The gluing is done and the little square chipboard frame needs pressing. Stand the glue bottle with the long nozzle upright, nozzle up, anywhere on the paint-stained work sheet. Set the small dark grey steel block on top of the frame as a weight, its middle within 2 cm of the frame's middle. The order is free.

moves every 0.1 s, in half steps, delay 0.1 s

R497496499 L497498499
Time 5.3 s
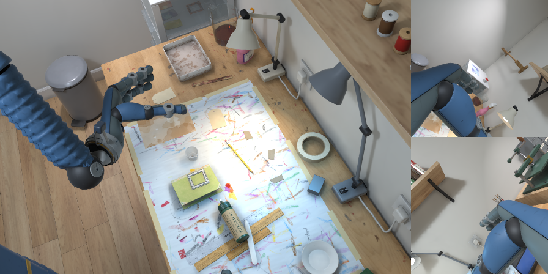C557 R503751296545506589589493455153t526483696i537667699m507668700r478668694e473699169 L444709422581524553556490418154t526517696i537333699m507332700r478331694e354610388

L497498499i499500500m500503500
Li496500500m500531498r500517502
Li493500499m501569477r500566490
R498498501 Li491500499m503586440r502594454
Lm503563432r504580417
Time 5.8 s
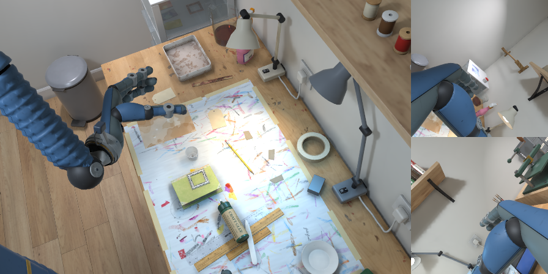C557 R503751296545506589589493455153t526483696i537667699m507668700r478668694e473699169 L444709422581524553556490418141t526517696i533334698m507367695r478356695e354610388

Lm503527451r504538426
hold
Lm500502490r500500488
Lm500501493
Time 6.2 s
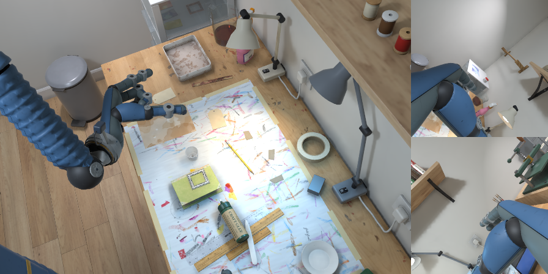C557 R503751296545506589589493455153t526483696i537667699m507668700r478668694e473699169 L444709422581524553556490418110t526518696i527333697m511429627r482436610e354610388

Lm500500495
L500498500t500496501i500512502
L512508498501504502500t500488502i500519502
L528520495501510504500i500517501
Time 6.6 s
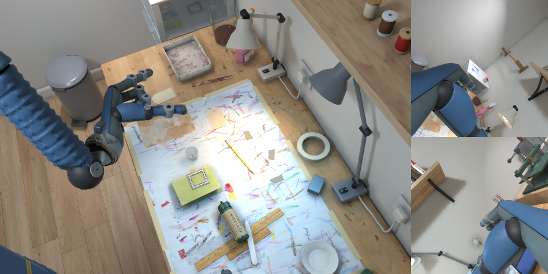C557 R503751296545506589589493455153t526483696i537667699m507668700r478668694e473699169 L444709422581524553556490418108t527517697i527336698m511430620r481436607e354610388

L547536490501516508500t500486500i500513500
L563548487501520510500t500489500i500513500
L579562483500524513500t500490499i500514500
L589568482501528515500t500488500i500513500
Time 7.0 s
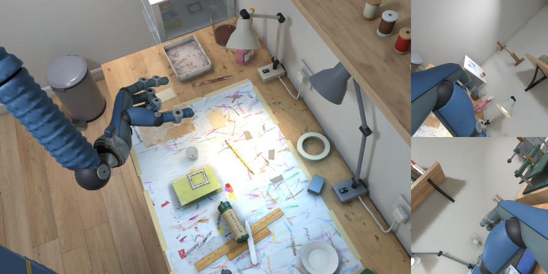C557 R503751296545506589589493455153t526483696i537667699m507668700r478668694e473699169 L452715420584527546549493413080t527500698i527358700m511430620r481436607e361613388

L593572481501532516500t500488500i500506500
L593572481501532516500t500488500i500505500
L593574481501532516500t500489500
L595574480501532516500t500496500i500508500m500500498r500500498
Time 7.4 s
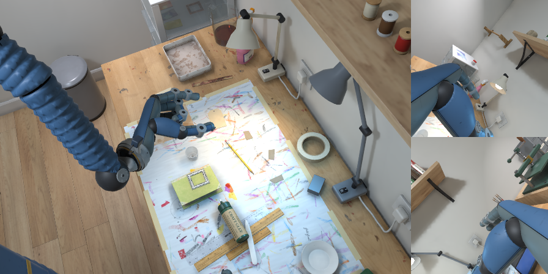C557 R503751296545506589589493455153t526483696i537667699m507668700r478668694e473699169 L470729416588535531534499406060t527486698i527370700m511430620r481436607e372621389

L597574481500532517500t500499500i500501500m500501500r501500500
L597572481500532517500t500497500i500504500m500500499r500500499
L597570481500532517500t500497500i500497500m500500501r500500501
L595572482501532516500
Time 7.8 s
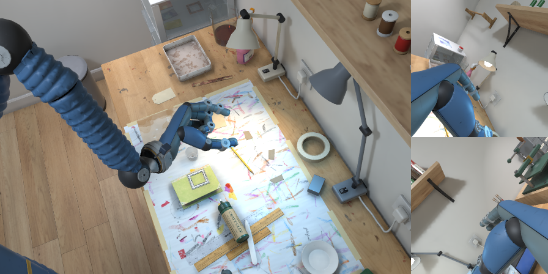C557 R503751296545506589589493455153t526483696i537667699m507668700r478668694e473699169 L489743411589543514515502401053t527481698i527374700m511430619r482436606e382630391

L595572482501530516500
L595572482501530516500
L597570481501530516500
L597570481501532516500
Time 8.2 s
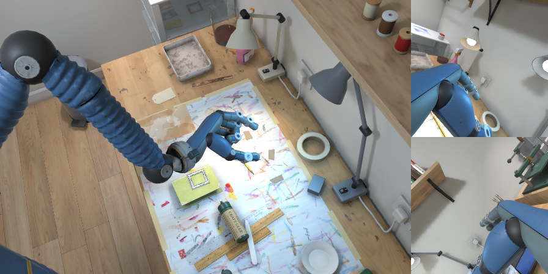C557 R503751296545506589589493455153t526483696i537667699m507668700r478668694e473699169 L507758407585552498495503400051t527478698i527372700m511430620r482436607e390639392

L597572481501530516500
L598572483503530516500
L600570483503530516500
L598568483503530516500
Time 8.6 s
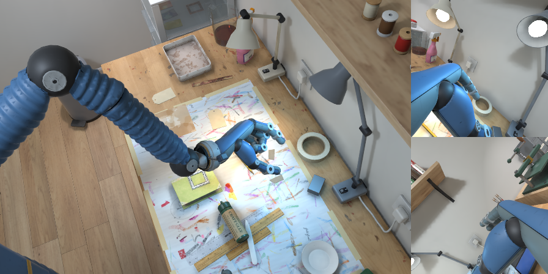C557 R503751296545506589589493455153t526483696i537667699m507668700r478668694e473699169 L525773402577561482475503403051t527478698i527372700m511430620r482436607e398651392

L589562482503526514500
L580556485502522512500
L563542487503518508500
L547530490504512505500
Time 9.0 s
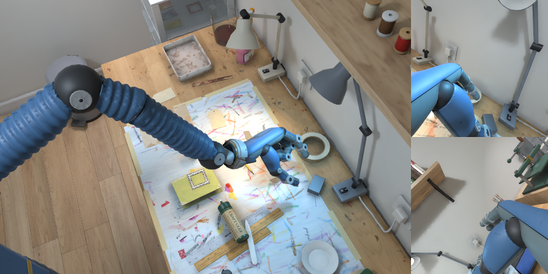C557 R503751296545506589589493455153t526483696i537667699m507668700r478668694e473699169 L542786398566569469457500410051t527478698i527372700m511430620r482436607e406665389

L526514495503506501500
hold
L500496500
hold
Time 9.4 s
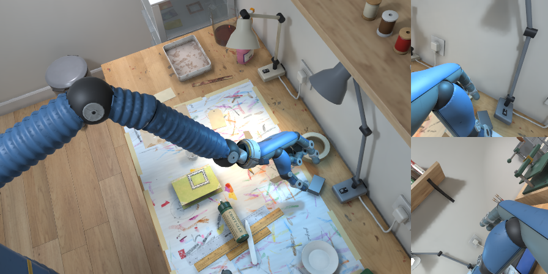C557 R503751296545506589589493455153t526483696i537667699m507668700r478668694e473699169 L549791396561571465451499413051t527478698i527372700m511430620r482436607e410671388

hold
hold
hold
L497496503
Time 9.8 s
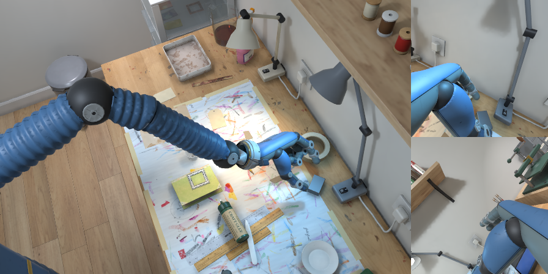C557 R503751296545506589589493455153t526483696i537667699m507668700r478668694e473699169 L549791396562571466452500412051t527478698i527372700m511430620r482436607e410671387

L495494504
hold
hold
hold
L503504497
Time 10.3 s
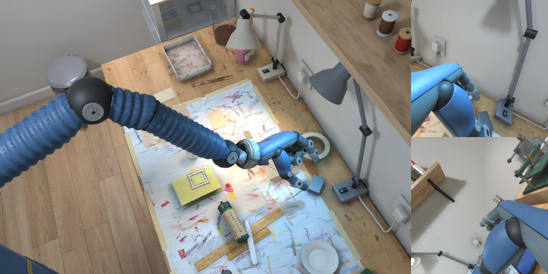C557 R503751296545506589589493455153t526483696i537667699m507668700r478668694e473699169 L549791397562570466452500412051t527478698i527372700m511430620r482436607e410671388

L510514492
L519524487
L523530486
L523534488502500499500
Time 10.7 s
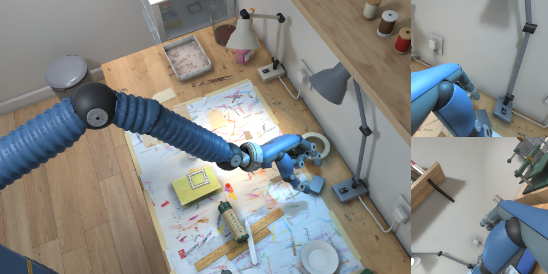C557 R503751296545506589589493455153t526483696i537667699m507668700r478668694e473699169 L552794395562571465451500413051t527478698i527372700m511430620r482436607e412674386

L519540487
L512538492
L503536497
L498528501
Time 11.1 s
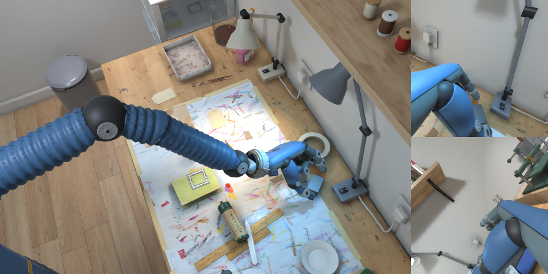C557 R503751296545506589589493455153t526483696i537667699m507668700r478668694e473699169 L555802393561571465451500413051t527478698i527372700m511430620r482436607e415682383

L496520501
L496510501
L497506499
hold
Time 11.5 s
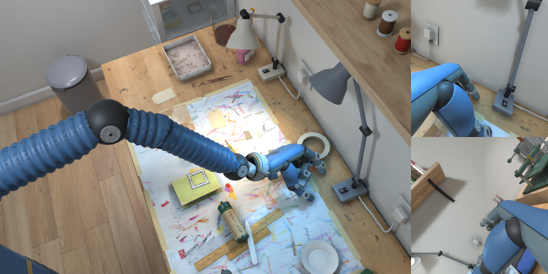C557 R503751296545506589589493455153t526483696i537667699m507668700r478668694e473699169 L555805393562571466451501413051t527478698i527372700m511430620r482436606e416686383

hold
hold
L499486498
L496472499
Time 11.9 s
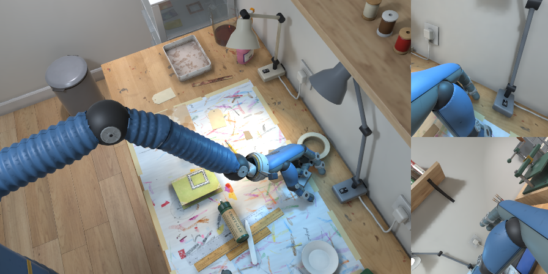C557 R503751296545506589589493455153t526483696i537667699m507668700r478668694e473699169 L555805393562571466452500413051t527478698i527372700m511430620r482436606e416686382

L485460505497498499500r500500501
L470462512498496501500r500500501
L453476523498492501500
L443492530498492501500
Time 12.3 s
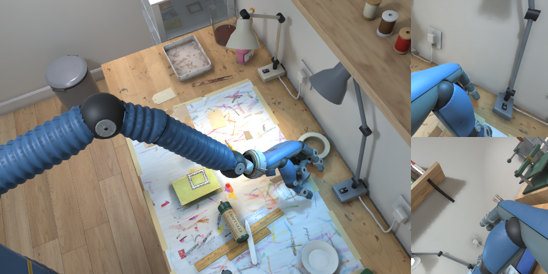C557 R503751296545506589589493455153t526483696i537667699m507668700r478668694e473699169 L552800394562571467453500412051t527478698i527372700m511430620r482436607e414681383

L452514527498494501500
L468532517498496501500
L486536507
L493528504
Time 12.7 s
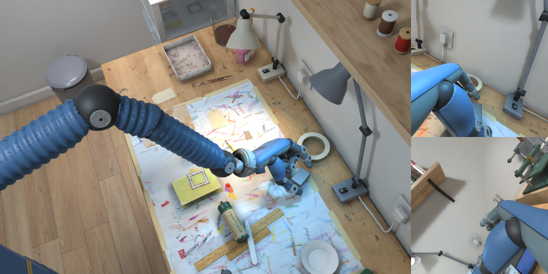C557 R503751296545506589589493455153t526483696i537667699m507668700r478668694e473699169 L545803398564571469457499410051t527478698i527372700m511430620r482435607e412678388

R497496499 L496514501
hold
Li499499500
L496500499t499500500
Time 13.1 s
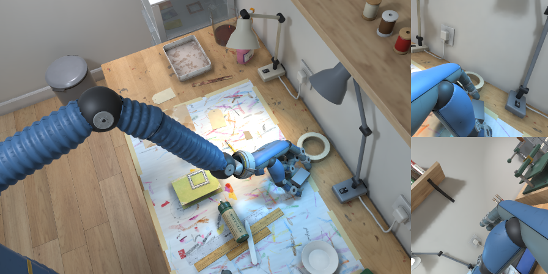C557 R503751296545506589589493455153t526483696i537667699m507668700r478668694e473699169 L545806399564570469457499410051t527478698i527372700m511430620r482435607e412681389

hold
L496500501500502500500t499497500i499503500
L495500504500510500500t499493500i500507500m500500498r500500498
L494500506500520500500t500485499i501515499m500501495r500500495
L493500511500530500500t500480498i502520498
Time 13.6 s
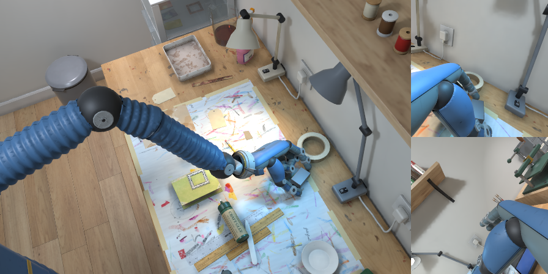C557 R503751296545506589589493455153t526483696i537667699m507668700r478668694e473699169 L545806398563571468455500411048t527476698i526374700m511430619r482435607e411682390

L493500515500534500500t499487498i501512498m500500495r500500495
L491498516500532500500t499493499i500507499m500500495r500500495
L492498513499528498500t498500500i499499500m500500495
L491498510t498503500i499496501m500500495r500499495
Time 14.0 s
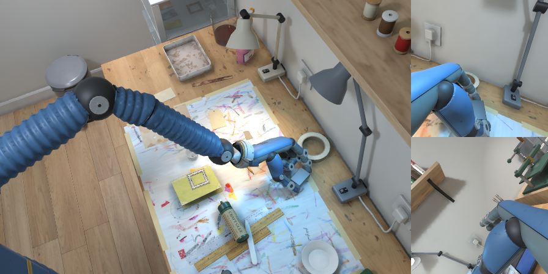C557 R503751296545506589589493455153t526483696i537667699m507668700r478668694e473699169 L544806399555572457439500421033t529466697i527384699m511430613r482435600e405687403

Lm500499499r500499499
Lm500499504r500499503
L498500501499500498500t499506500i500494500m500500506r500500506
L498500501m500500506r500501506
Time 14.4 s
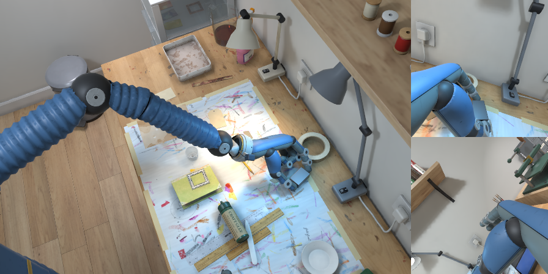C557 R503751296545506589589493455153t526483696i537667699m507668700r478668694e473699169 L543806400553571453433500425037t528469698i527382700m511430610r482434598e400691409

Lm500500504
Lt499494500i500506500m500500503r500500502
Lt499484499i501515499m500500499r500500499
Lt500474496i502525496m500500495r500499496
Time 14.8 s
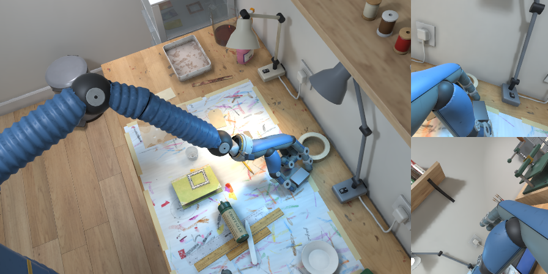C557 R503751296545506589589493455153t526483696i537667699m507668700r478668694e473699169 L543806401553571453433500425043t528472698i527378699m511430616r482435603e400692410

Lt501471494i504528494r500500495
Li503526494m500500495r500500495
Lt501471494i504528494m500500495r500499496
L496496501m500500495r500499496
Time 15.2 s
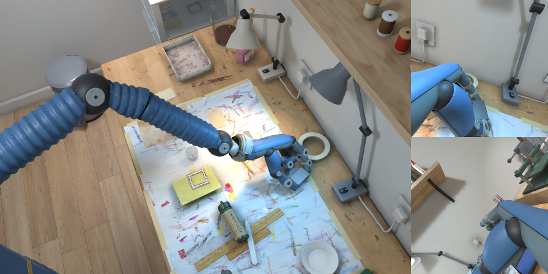C557 R503751296545506589589493455153t526483696i537667699m507668700r478668694e473699169 L543806400553571453433500425032t528465698i527386699m511430611r482435599e400692410

L494484502m500500495r500499496
L492468503m500500495r500499496
L489442506
L484420508m500499497r500498497
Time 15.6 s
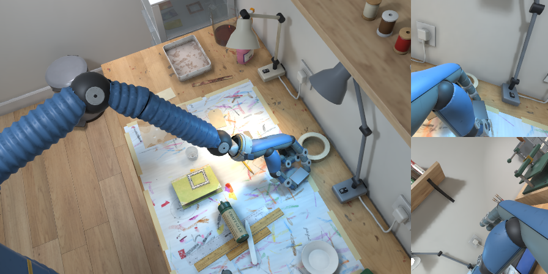C557 R503751296545506589589493455153t526483696i537667699m507668700r478668694e473699169 L543805401553571453433500425031t527465698i527385700m511430605r482433593e399690410

L454416507502496499500
L420426502503490501500
L389448498503486501500
L376466496501484502500
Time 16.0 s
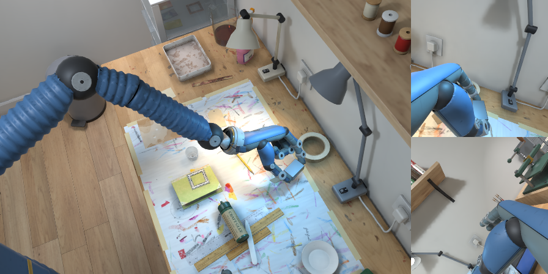C557 R503751296545506589589493456153t526483696i537667699m507668700r478668694e473699169 L536793402555571456436501423032t527465698i527385700m511429602r481431591e395675411

L369480494501484504500
L371484494501484504500e469436496
L371482494501484504500
L371482494501484504500
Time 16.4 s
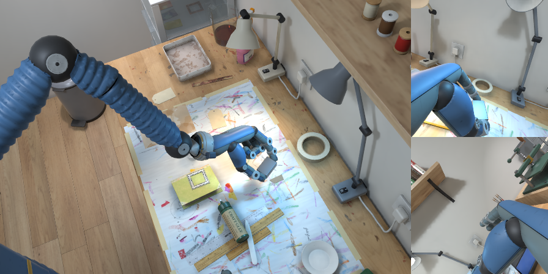C557 R503751296545506589589493456153t526483696i537667699m507668700r478668694e473699169 L512788402560572465447503415032t527465698i527385700m511429602r482431591e387659411

L369482494501484504500
L368484492501484504500
L368484492501484504500
L370486492501484504500
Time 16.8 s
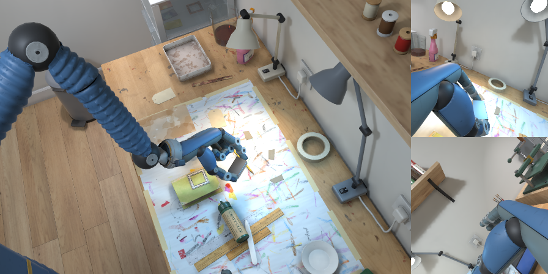C557 R503751296545506589589493456153t526483696i537667699m507668700r478668694e473699169 L489786402564573474457505410032t527465698i527385700m511429602r482431591e380649412

L373490493501484504500
L379498493501484502500t504471493m500499499
L401520496501486502500
L429542497
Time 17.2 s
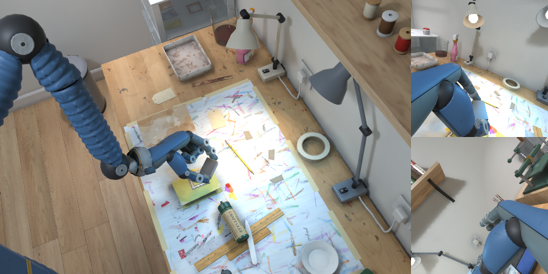C557 R503751296545506589589493456153t526483696i537667699m507668700r478668694e473699169 L465784402565574483468506405032t527465698i527385700m511429602r482431591e374645413

L463552498500496500500
L485546499
L496524499
hold
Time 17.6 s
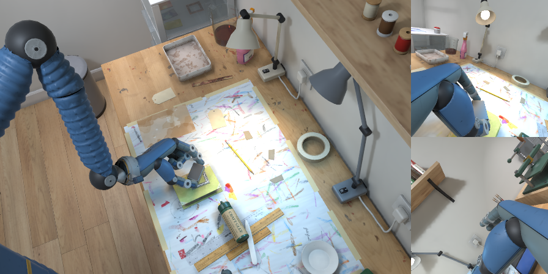C557 R503751296545506589589493455153t526483696i537667699m507668700r478668694e473699169 L457793402566574486472507404032t527465698i527385700m511428601r482431590e378653417

hold
hold
hold
hold
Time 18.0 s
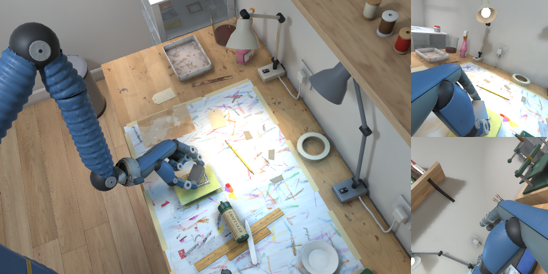C557 R503751296545506589589493455153t526483696i537667699m507668700r478668694e473699169 L456794402566574486472506404032t527465698i527385700m511428601r482431590e378655417

hold
L499494496
L500494494
hold
hold
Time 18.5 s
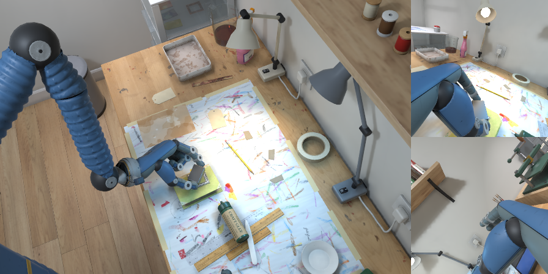C557 R503751296545506589589493455153t526483696i537667699m507668700r478668694e473699169 L457794401566574485472506404032t527465698i527385700m511428601r482431590e378654417

hold
hold
L497504499501500497500
L497514499502500495500
L497522499504500494500
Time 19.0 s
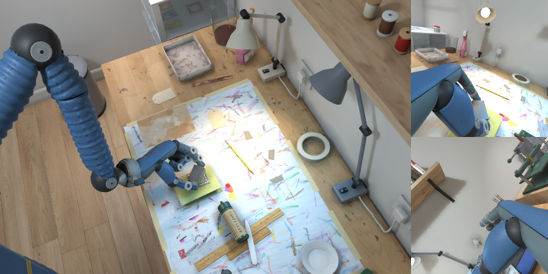C557 R503751296545506589589493455153t526483696i537667699m507668700r478668694e473699169 L457795401566573486472507404032t527465698i527385700m511428601r482431590e379655417

L498524501506500492500
L496524501506502492500
L496520499504502492500
L496514499502500495500
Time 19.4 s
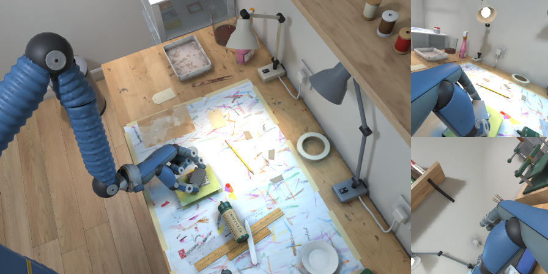C557 R503751296545506589589493455153t526483696i537667699m507668700r478668694e473699169 L457800401570571488472511405032t528465698i527385700m511428601r482431590e383663418

L497510499503500497500
hold
hold
hold
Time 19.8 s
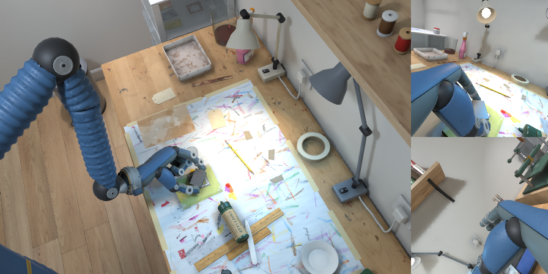C557 R503751296545506589589493455153t526483696i537667699m507668700r478668694e473699169 L457802401571570489472513405032t529465698i527385700m511428601r482431590e385668418

L498500501t502478496i503521496
Lt501493499i501507499
Lt500501500i500499500
Lt499502500i500498500
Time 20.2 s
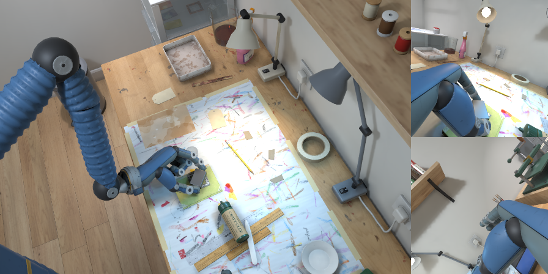C557 R503751296545506589589493455153t526483696i537667699m507668700r478668694e473699169 L457803401571570488472513405033t530465698i527384700m511428601r482431590e385668418

Lt499503500i500497500
Lt499504500i500497500
Lt498513500i500489500m500502508r500502507
Lt498511500i500491500m500503512r500504510
Lt498508500m500501513r500504511
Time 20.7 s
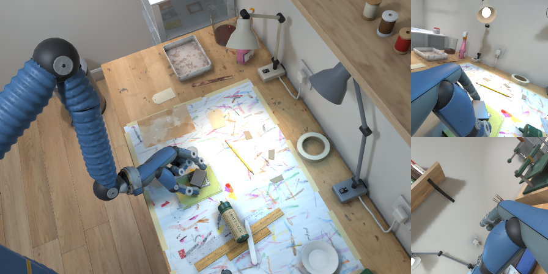C557 R503751296545506589589493455153t526483696i537667699m507668700r478668694e473699169 L457803402571570489472513405042t529471698i527379700m511429602r482432592e385668418

Lt498504500m500500510r500501508
Lm500499507r500500506
Lt497503500
L497496499t497502500r500500502
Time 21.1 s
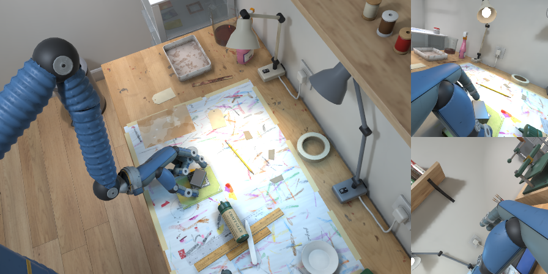C557 R503751296545506589589493455153t526483696i537667699m507668700r478668694e473699169 L457803402571570488472513405051t528478698i527372700m511430617r482435604e385668418

L497486499m500500501
L497472499t497501500
L499452498t498500500
L502436495500502500500t501499500
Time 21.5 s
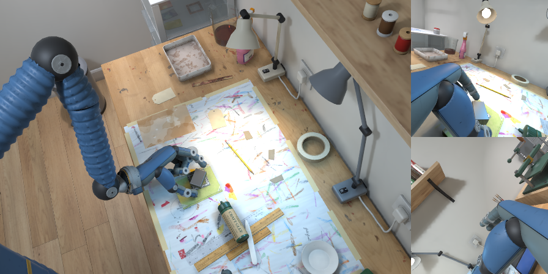C557 R503751296545506589589493455153t526483696i537667699m507668700r478668694e473699169 L457801402571570488472513405053t525480698i527372700m511430619r482435606e384666418

L514434485501512502500
L524442473504524505500
L538462462505534509500t501499500
L541478454506538511500
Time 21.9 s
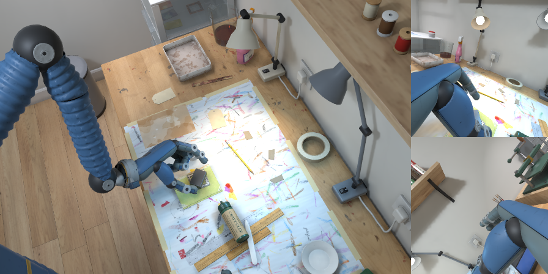C557 R503751296545506589589493455153t526483696i537667699m507668700r478668694e473699169 L459791399569571484465513407052t526479698i527372700m511430620r482435606e379655417

L545486453506540511500
L545488453508540510500
L543488453508540512500
L544488451508540512500
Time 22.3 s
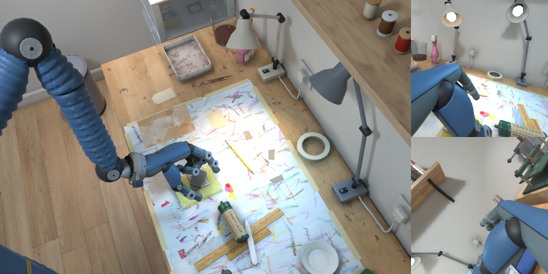C557 R503751296545506589589493455153t526483696i537667699m507668700r478668694e473699169 L467788390558576471443513419052t526479698i527372700m511430620r482435606e377647412

L544488451506540511500
L543488451506540511500
L540490457505536509500
L535490460506532506500
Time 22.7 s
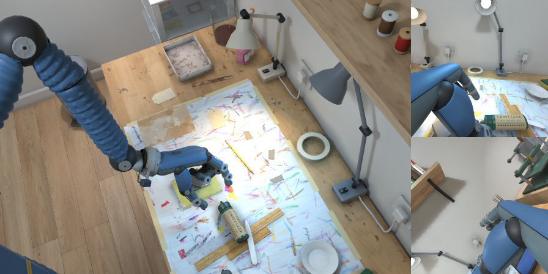C557 R503751296545506589589493455153t526483696i537667699m507668700r478668694e473699169 L474787380543581461423511437052t526479698i527372700m511430620r482435606e377643409

L529492467504526505500
L521492476503518503500
L513494487503510501500
hold
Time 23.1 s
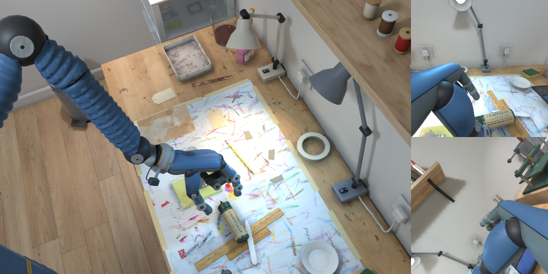C557 R503751296545506589589493455153t526483696i537667699m507668700r478668694e473699169 L479787374532584456412509453052t526479698i527372700m511430620r482435606e377642409

L499496498
hold
hold
L501508496t500496500i500504500
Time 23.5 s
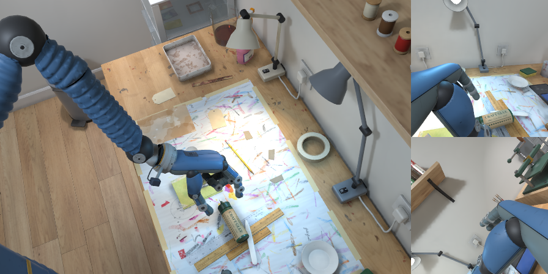C557 R503751296545506589589493455153t526483696i537667699m507668700r478668694e473699169 L480786373531585456411509454052t526479698i527372700m511430620r482435606e377642408

L504518492t500495500i500505500
L505532490t500495500
L507538489t500498500
L503544490498500501500t500491499i500509499m500500497r500500497
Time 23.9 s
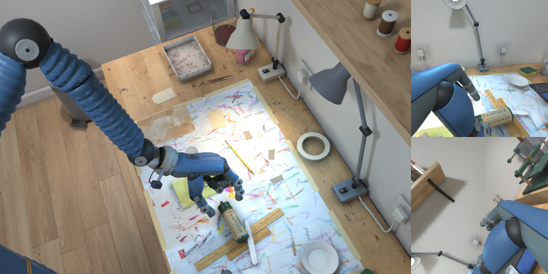C557 R503751296545506589589493455153t526483696i537667699m507668700r478668694e473699169 L481790372531585456411509454045t527474698i527376700m511430620r482435606e380645408

L502546493t500498500i500503500m499500500r500500501
L499544498t500492499i500509499m500500497r500500498
L497538499t500503500i500496500m500500502r500500502
L496530499
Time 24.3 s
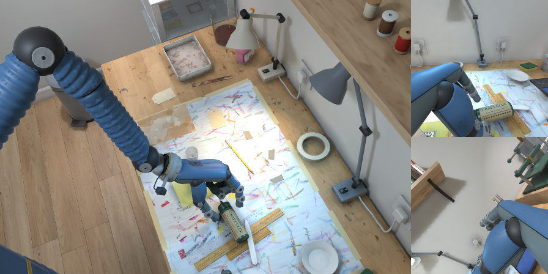C557 R503751296545506589589493455153t526483696i537667699m507668700r478668694e473699169 L482799371530584456411508455038t527469698i527382700m510430618r482435606e385652409

L497520499
L498510501
Li499500500
hold
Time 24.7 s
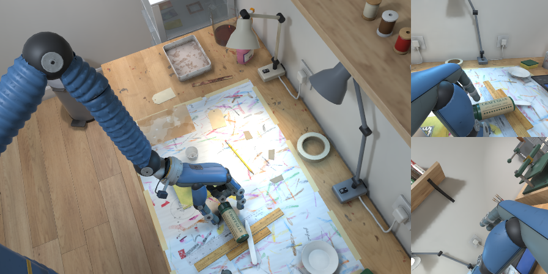C557 R503751296545506589589493455153t526483696i537667699m507668700r478668694e473699169 L482803371531584456411508454042t526472697i527378699m511430620r482435606e387656410

hold
hold
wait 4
Lt500488500i501508500
Lt500485500i501511500
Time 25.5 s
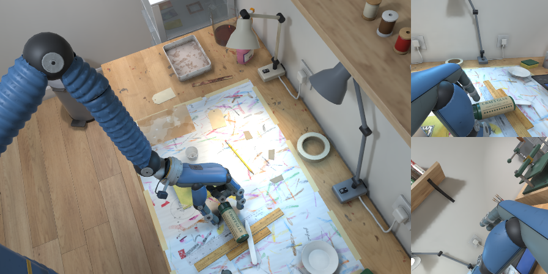C557 R503751296545506589589493455153t526483696i537667699m507668700r478668694e473699169 L481804371531584456411508454042t527472698i526378699m511430620r482435606e387656410

Lt500486500i501511500
Lt500488500i501511500
Lt500497500i501510500
Lt500501500i500499500
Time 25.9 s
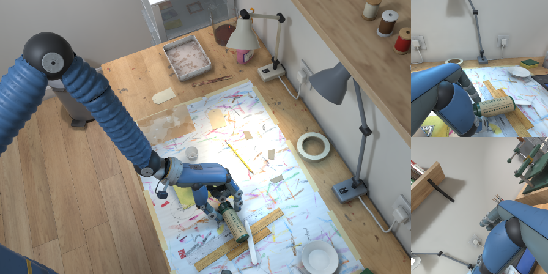C557 R503751296545506589589493455153t526483696i537667699m507668700r478668694e473699169 L482804371531584456411508454020t527456698i528390700m511430620r482435606e387656410

Lt501491498i501508498m500500497r500500498
Lt502478494i502517495m500501495r500500495
Lt502471492i503526493m500501495
Lt502473492m500500495r500500495
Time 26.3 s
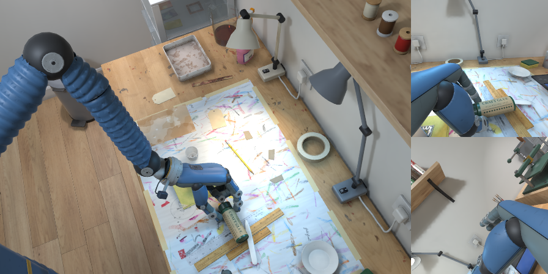C557 R503751296545506589589493455153t526483696i537667699m507668700r478668694e473699169 L481804371531584456411508454018t527455697i528391699m511430616r482435603e387656410

Lt502473492i504527492m500500495r500500495
Lt503473492m500500495
L498490501502500499500i504526493m500500495r500499496
L497476499504502499500m500500495r500499496
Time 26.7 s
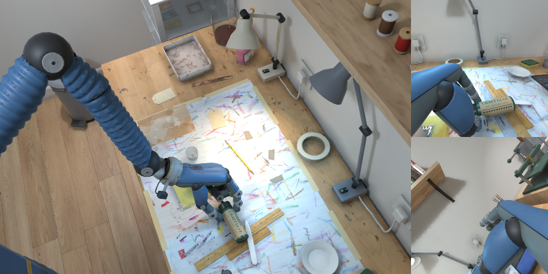C557 R503751296545506589589493455153t526483696i537667699m507668700r478668694e473699169 L481804371531584456411508454017t526454697i528392699m511431610r482435598e387656410

L497456499510506499500
L499438496516510499500m500500495r500499496
L501428496522512497500
L503432497528516497500m500499497r500498497
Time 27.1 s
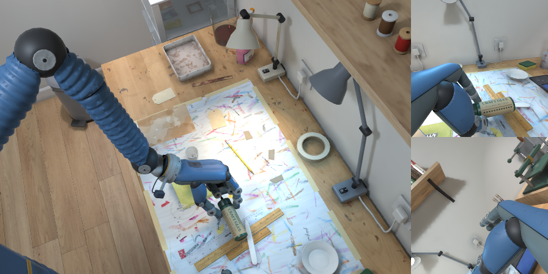C557 R503751296545506589589493455153t526483696i537667699m507668700r478668694e473699169 L481796371530587461410513459017t526454697i528392699m511430604r482434593e386650406

L506442498533520497500m500498498r500498498e517438420
L508450497537522498500e521446414
L508454499539522497500e523452412
L508456499539522495500e519458415
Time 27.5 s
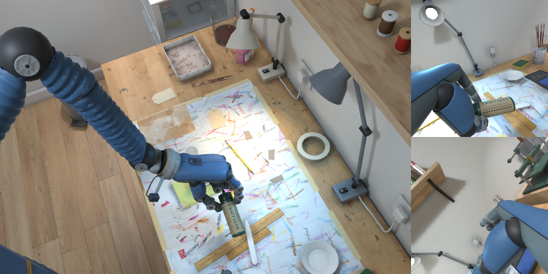C557 R503751296545506589589493455153t526483696i537667699m507668700r478668694e473699169 L483787371529593476406522473018t526454697i528392699m511428601r481432590e387637393

L506458500537522496500
L506460498537522496500
L506464500537520496500
L506470498539522495500
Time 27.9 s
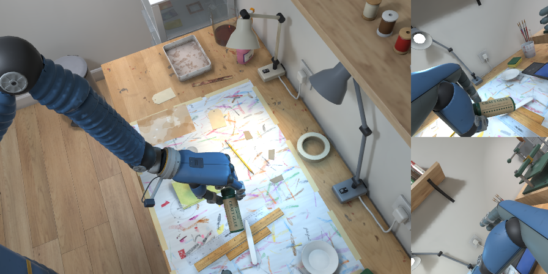C557 R503751296545506589589493455153t526483696i537667699m507668700r478668694e473699169 L484780373530595495405529493018t526454697i528392699m511428601r481432590e389628377

L506474500539522495500
L504480501539522495500
L504482501537520496500
L503486501537520496500
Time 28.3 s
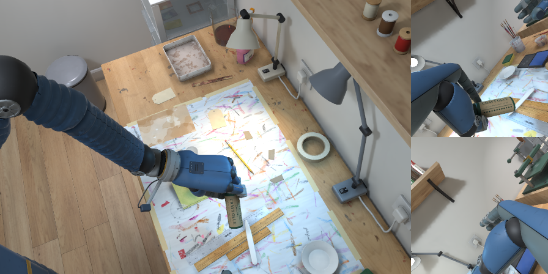C557 R503751296545506589589493455153t526483696i537667699m507668700r478668694e473699169 L486775374533593514406532514018t526454697i528392699m511428601r481432590e392624361

L504490499537520496500
L503496501539522495500e524516447
L503500501539522495500e519518470
L503502503539520495500e519518487
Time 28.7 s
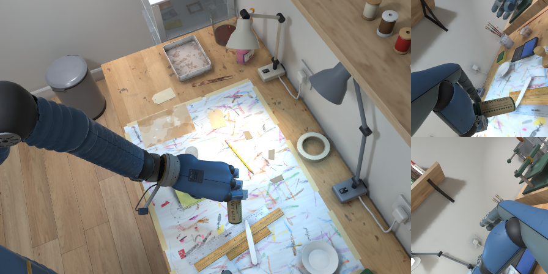C557 R503751296545506589589493455153t526483696i537667699m507668700r478668694e473699169 L487774374539587530410529534018t526454697i528392699m511428601r481432590e395625347

L503504501537520496500e520520491
L503506501537520496500e521522493
L501508502537522496500e522526497
L501512504537522496500e523530500
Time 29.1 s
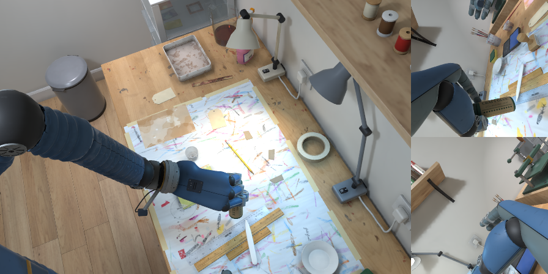C557 R503751296545506589589493455153t526483696i537667699m507668700r478668694e473699169 L489775375547576545417521551018t526454697i528392699m511428601r481432590e398627344

L501512504537522496500e525530504
L501514504535520496500e526532508
L501512504533520497500e524530515
L499512504528518497500e520528523
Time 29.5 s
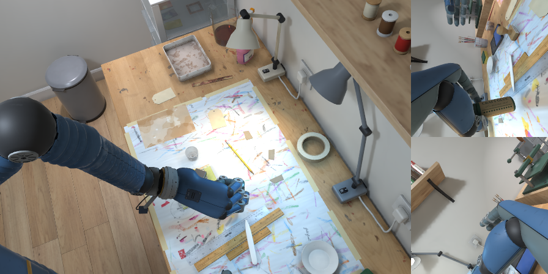C557 R503751296545506589589493455153t526483696i537667699m507668700r478668694e473699169 L490777377555563554425509566018t526454697i528392699m511428601r481432590e401631343

L499508504524514496500e515524526
L499506503518510498500e511520526
L499500503512506498500
L498498501e505510515
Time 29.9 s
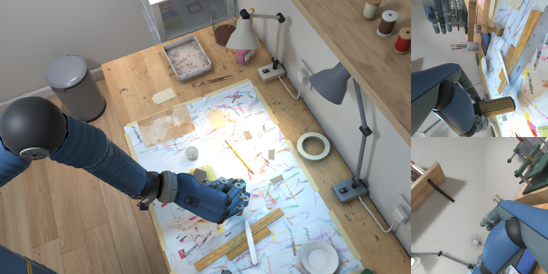C557 R503751296545506589589493455153t526483696i537667699m507668700r478668694e473699169 L491778377562553558431500573018t526454697i528392699m511428601r481432590e404635346

hold
hold
hold
L496504501e507514519
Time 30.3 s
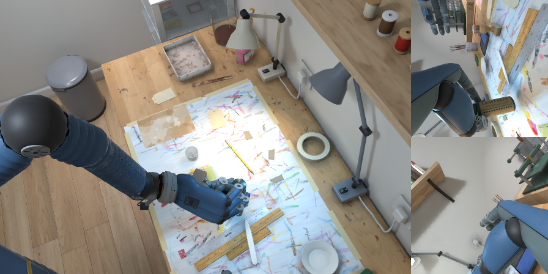C557 R503751296545506589589493455153t526483696i537667699m507668700r478668694e473699169 L491778377562552558432499573018t526454697i528392699m511428601r481432590e404635347

L494512502499502498500e510520535
L492518503499502496500e512528547
L493520504e513530549
L492518503499500496500e513530538
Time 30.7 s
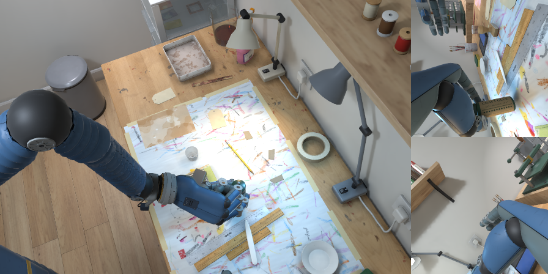C557 R503751296545506589589493455153t526483696i537667699m507668700r478668694e473699169 L490781378563552558432501574018t526454697i528392699m511428601r481432590e405637351

L494516502499500496500
L494512500499500496500
L496508501
hold
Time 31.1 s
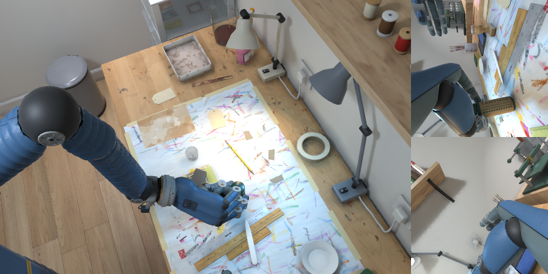C557 R503751296545506589589493455153t526483696i537667699m507668700r478668694e473699169 L490784378564551557432503574018t526454697i528392699m511428601r481432590e406641356

Lt504473493
L496498501
hold
hold
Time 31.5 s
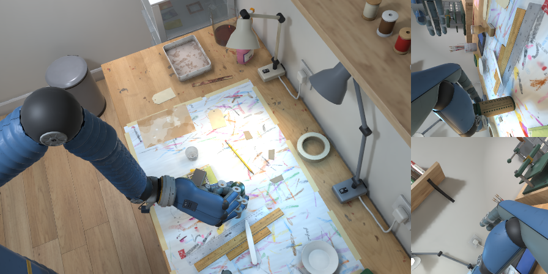C557 R503751296545506589589493455153t526483696i537667699m507668700r478668694e473699169 L490785378564551557432503573018t527454698i528392699m511428601r481432590e407642357

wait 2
Lt502486497i502514497
Lt500501500i500501500
Lt500501500i500499500
Lt500502500i500497500
Lt500503500i499497500
Lt500511500i499492500m500501504r500502504
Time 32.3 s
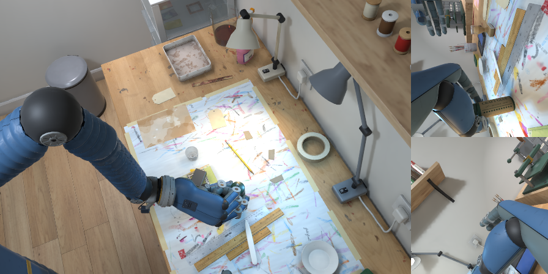C557 R503751296545506589589493455153t526483696i537667699m507668700r478668694e473699169 L490785378564551557432503573023t526457698i527388700m511428601r481432590e407642357

Lt500516500i499486500m500502511r500502508
Lt500513500i499490500m500503512r500502508
Li500497500m500501511r500501509
Lm500499507r500501508
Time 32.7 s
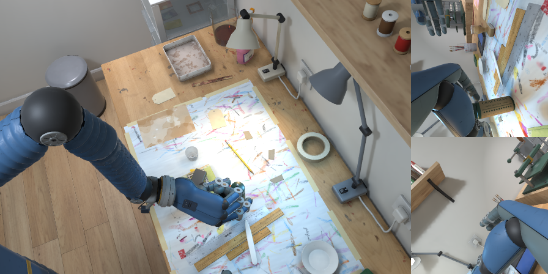C557 R503751296545506589589493455153t526483696i537667699m507668700r478668694e473699169 L490785378564551557432503573042t526472698i526376700m511431613r482434598e407642357

L492494496m500499505r500501507
L486492490
L473488478
L460484465m500500501
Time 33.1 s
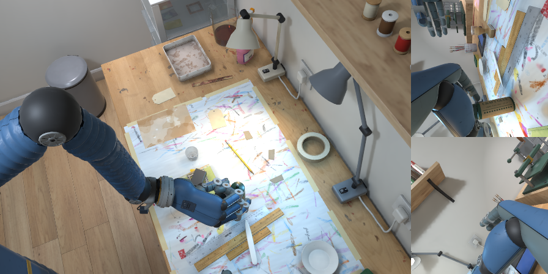C557 R503751296545506589589493455153t526483696i537667699m507668700r478668694e473699169 L488784377564551557432503573043t526473698i526378700m511430619r482435606e407641356

L448474454
L437464446e478468491
L431446441e463452509
L428434438e451440500
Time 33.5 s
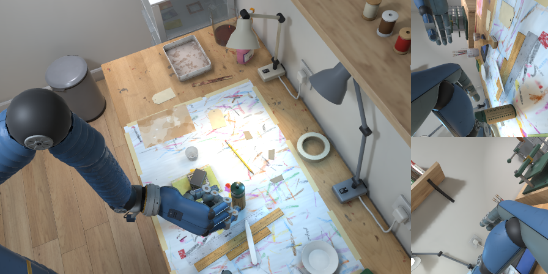C557 R503751296545506589589493455153t526483696i537667699m507668700r478668694e473699169 L479779368564551557432503574043t526473698i526378700m511430619r482435606e404637352

L434426442
L443432450
L454442459
L464454470
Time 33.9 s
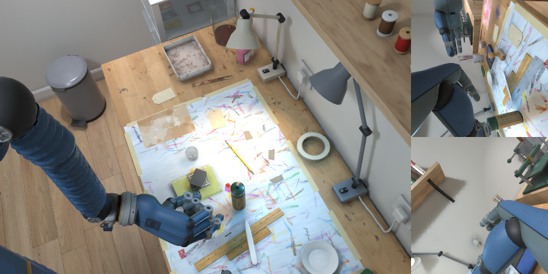C557 R503751296545506589589493455153t526483696i537667699m507668700r478668694e473699169 L467767358564551557432503573043t526473698i526378700m511430619r482435606e394625349

L476468481
L487482492
hold
hold
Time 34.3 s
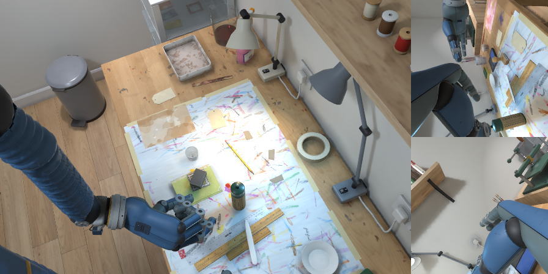C557 R503751296545506589589493455153t526483696i537667699m507668700r478668694e473699169 L463762355564551558432502573043t526473698i526378700m511430619r482435606e388618345

hold
hold
hold
hold
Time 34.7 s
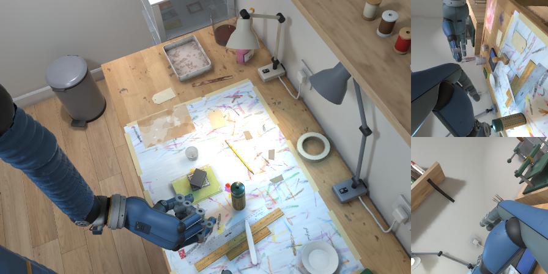C557 R503751296545506589589493455153t526483696i537667699m507668700r478668694e473699169 L463762355564551557432503573043t526473698i526378700m511430619r482435606e388618345

hold
hold
hold
hold
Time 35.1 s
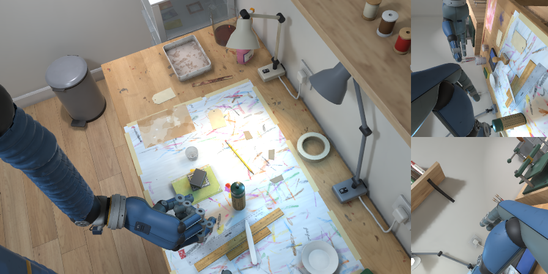C557 R503751296545506589589493455153t526483696i537667699m507668700r478668694e473699169 L463762355564551557432503573043t526473698i526378700m511430619r482435606e388618345

done
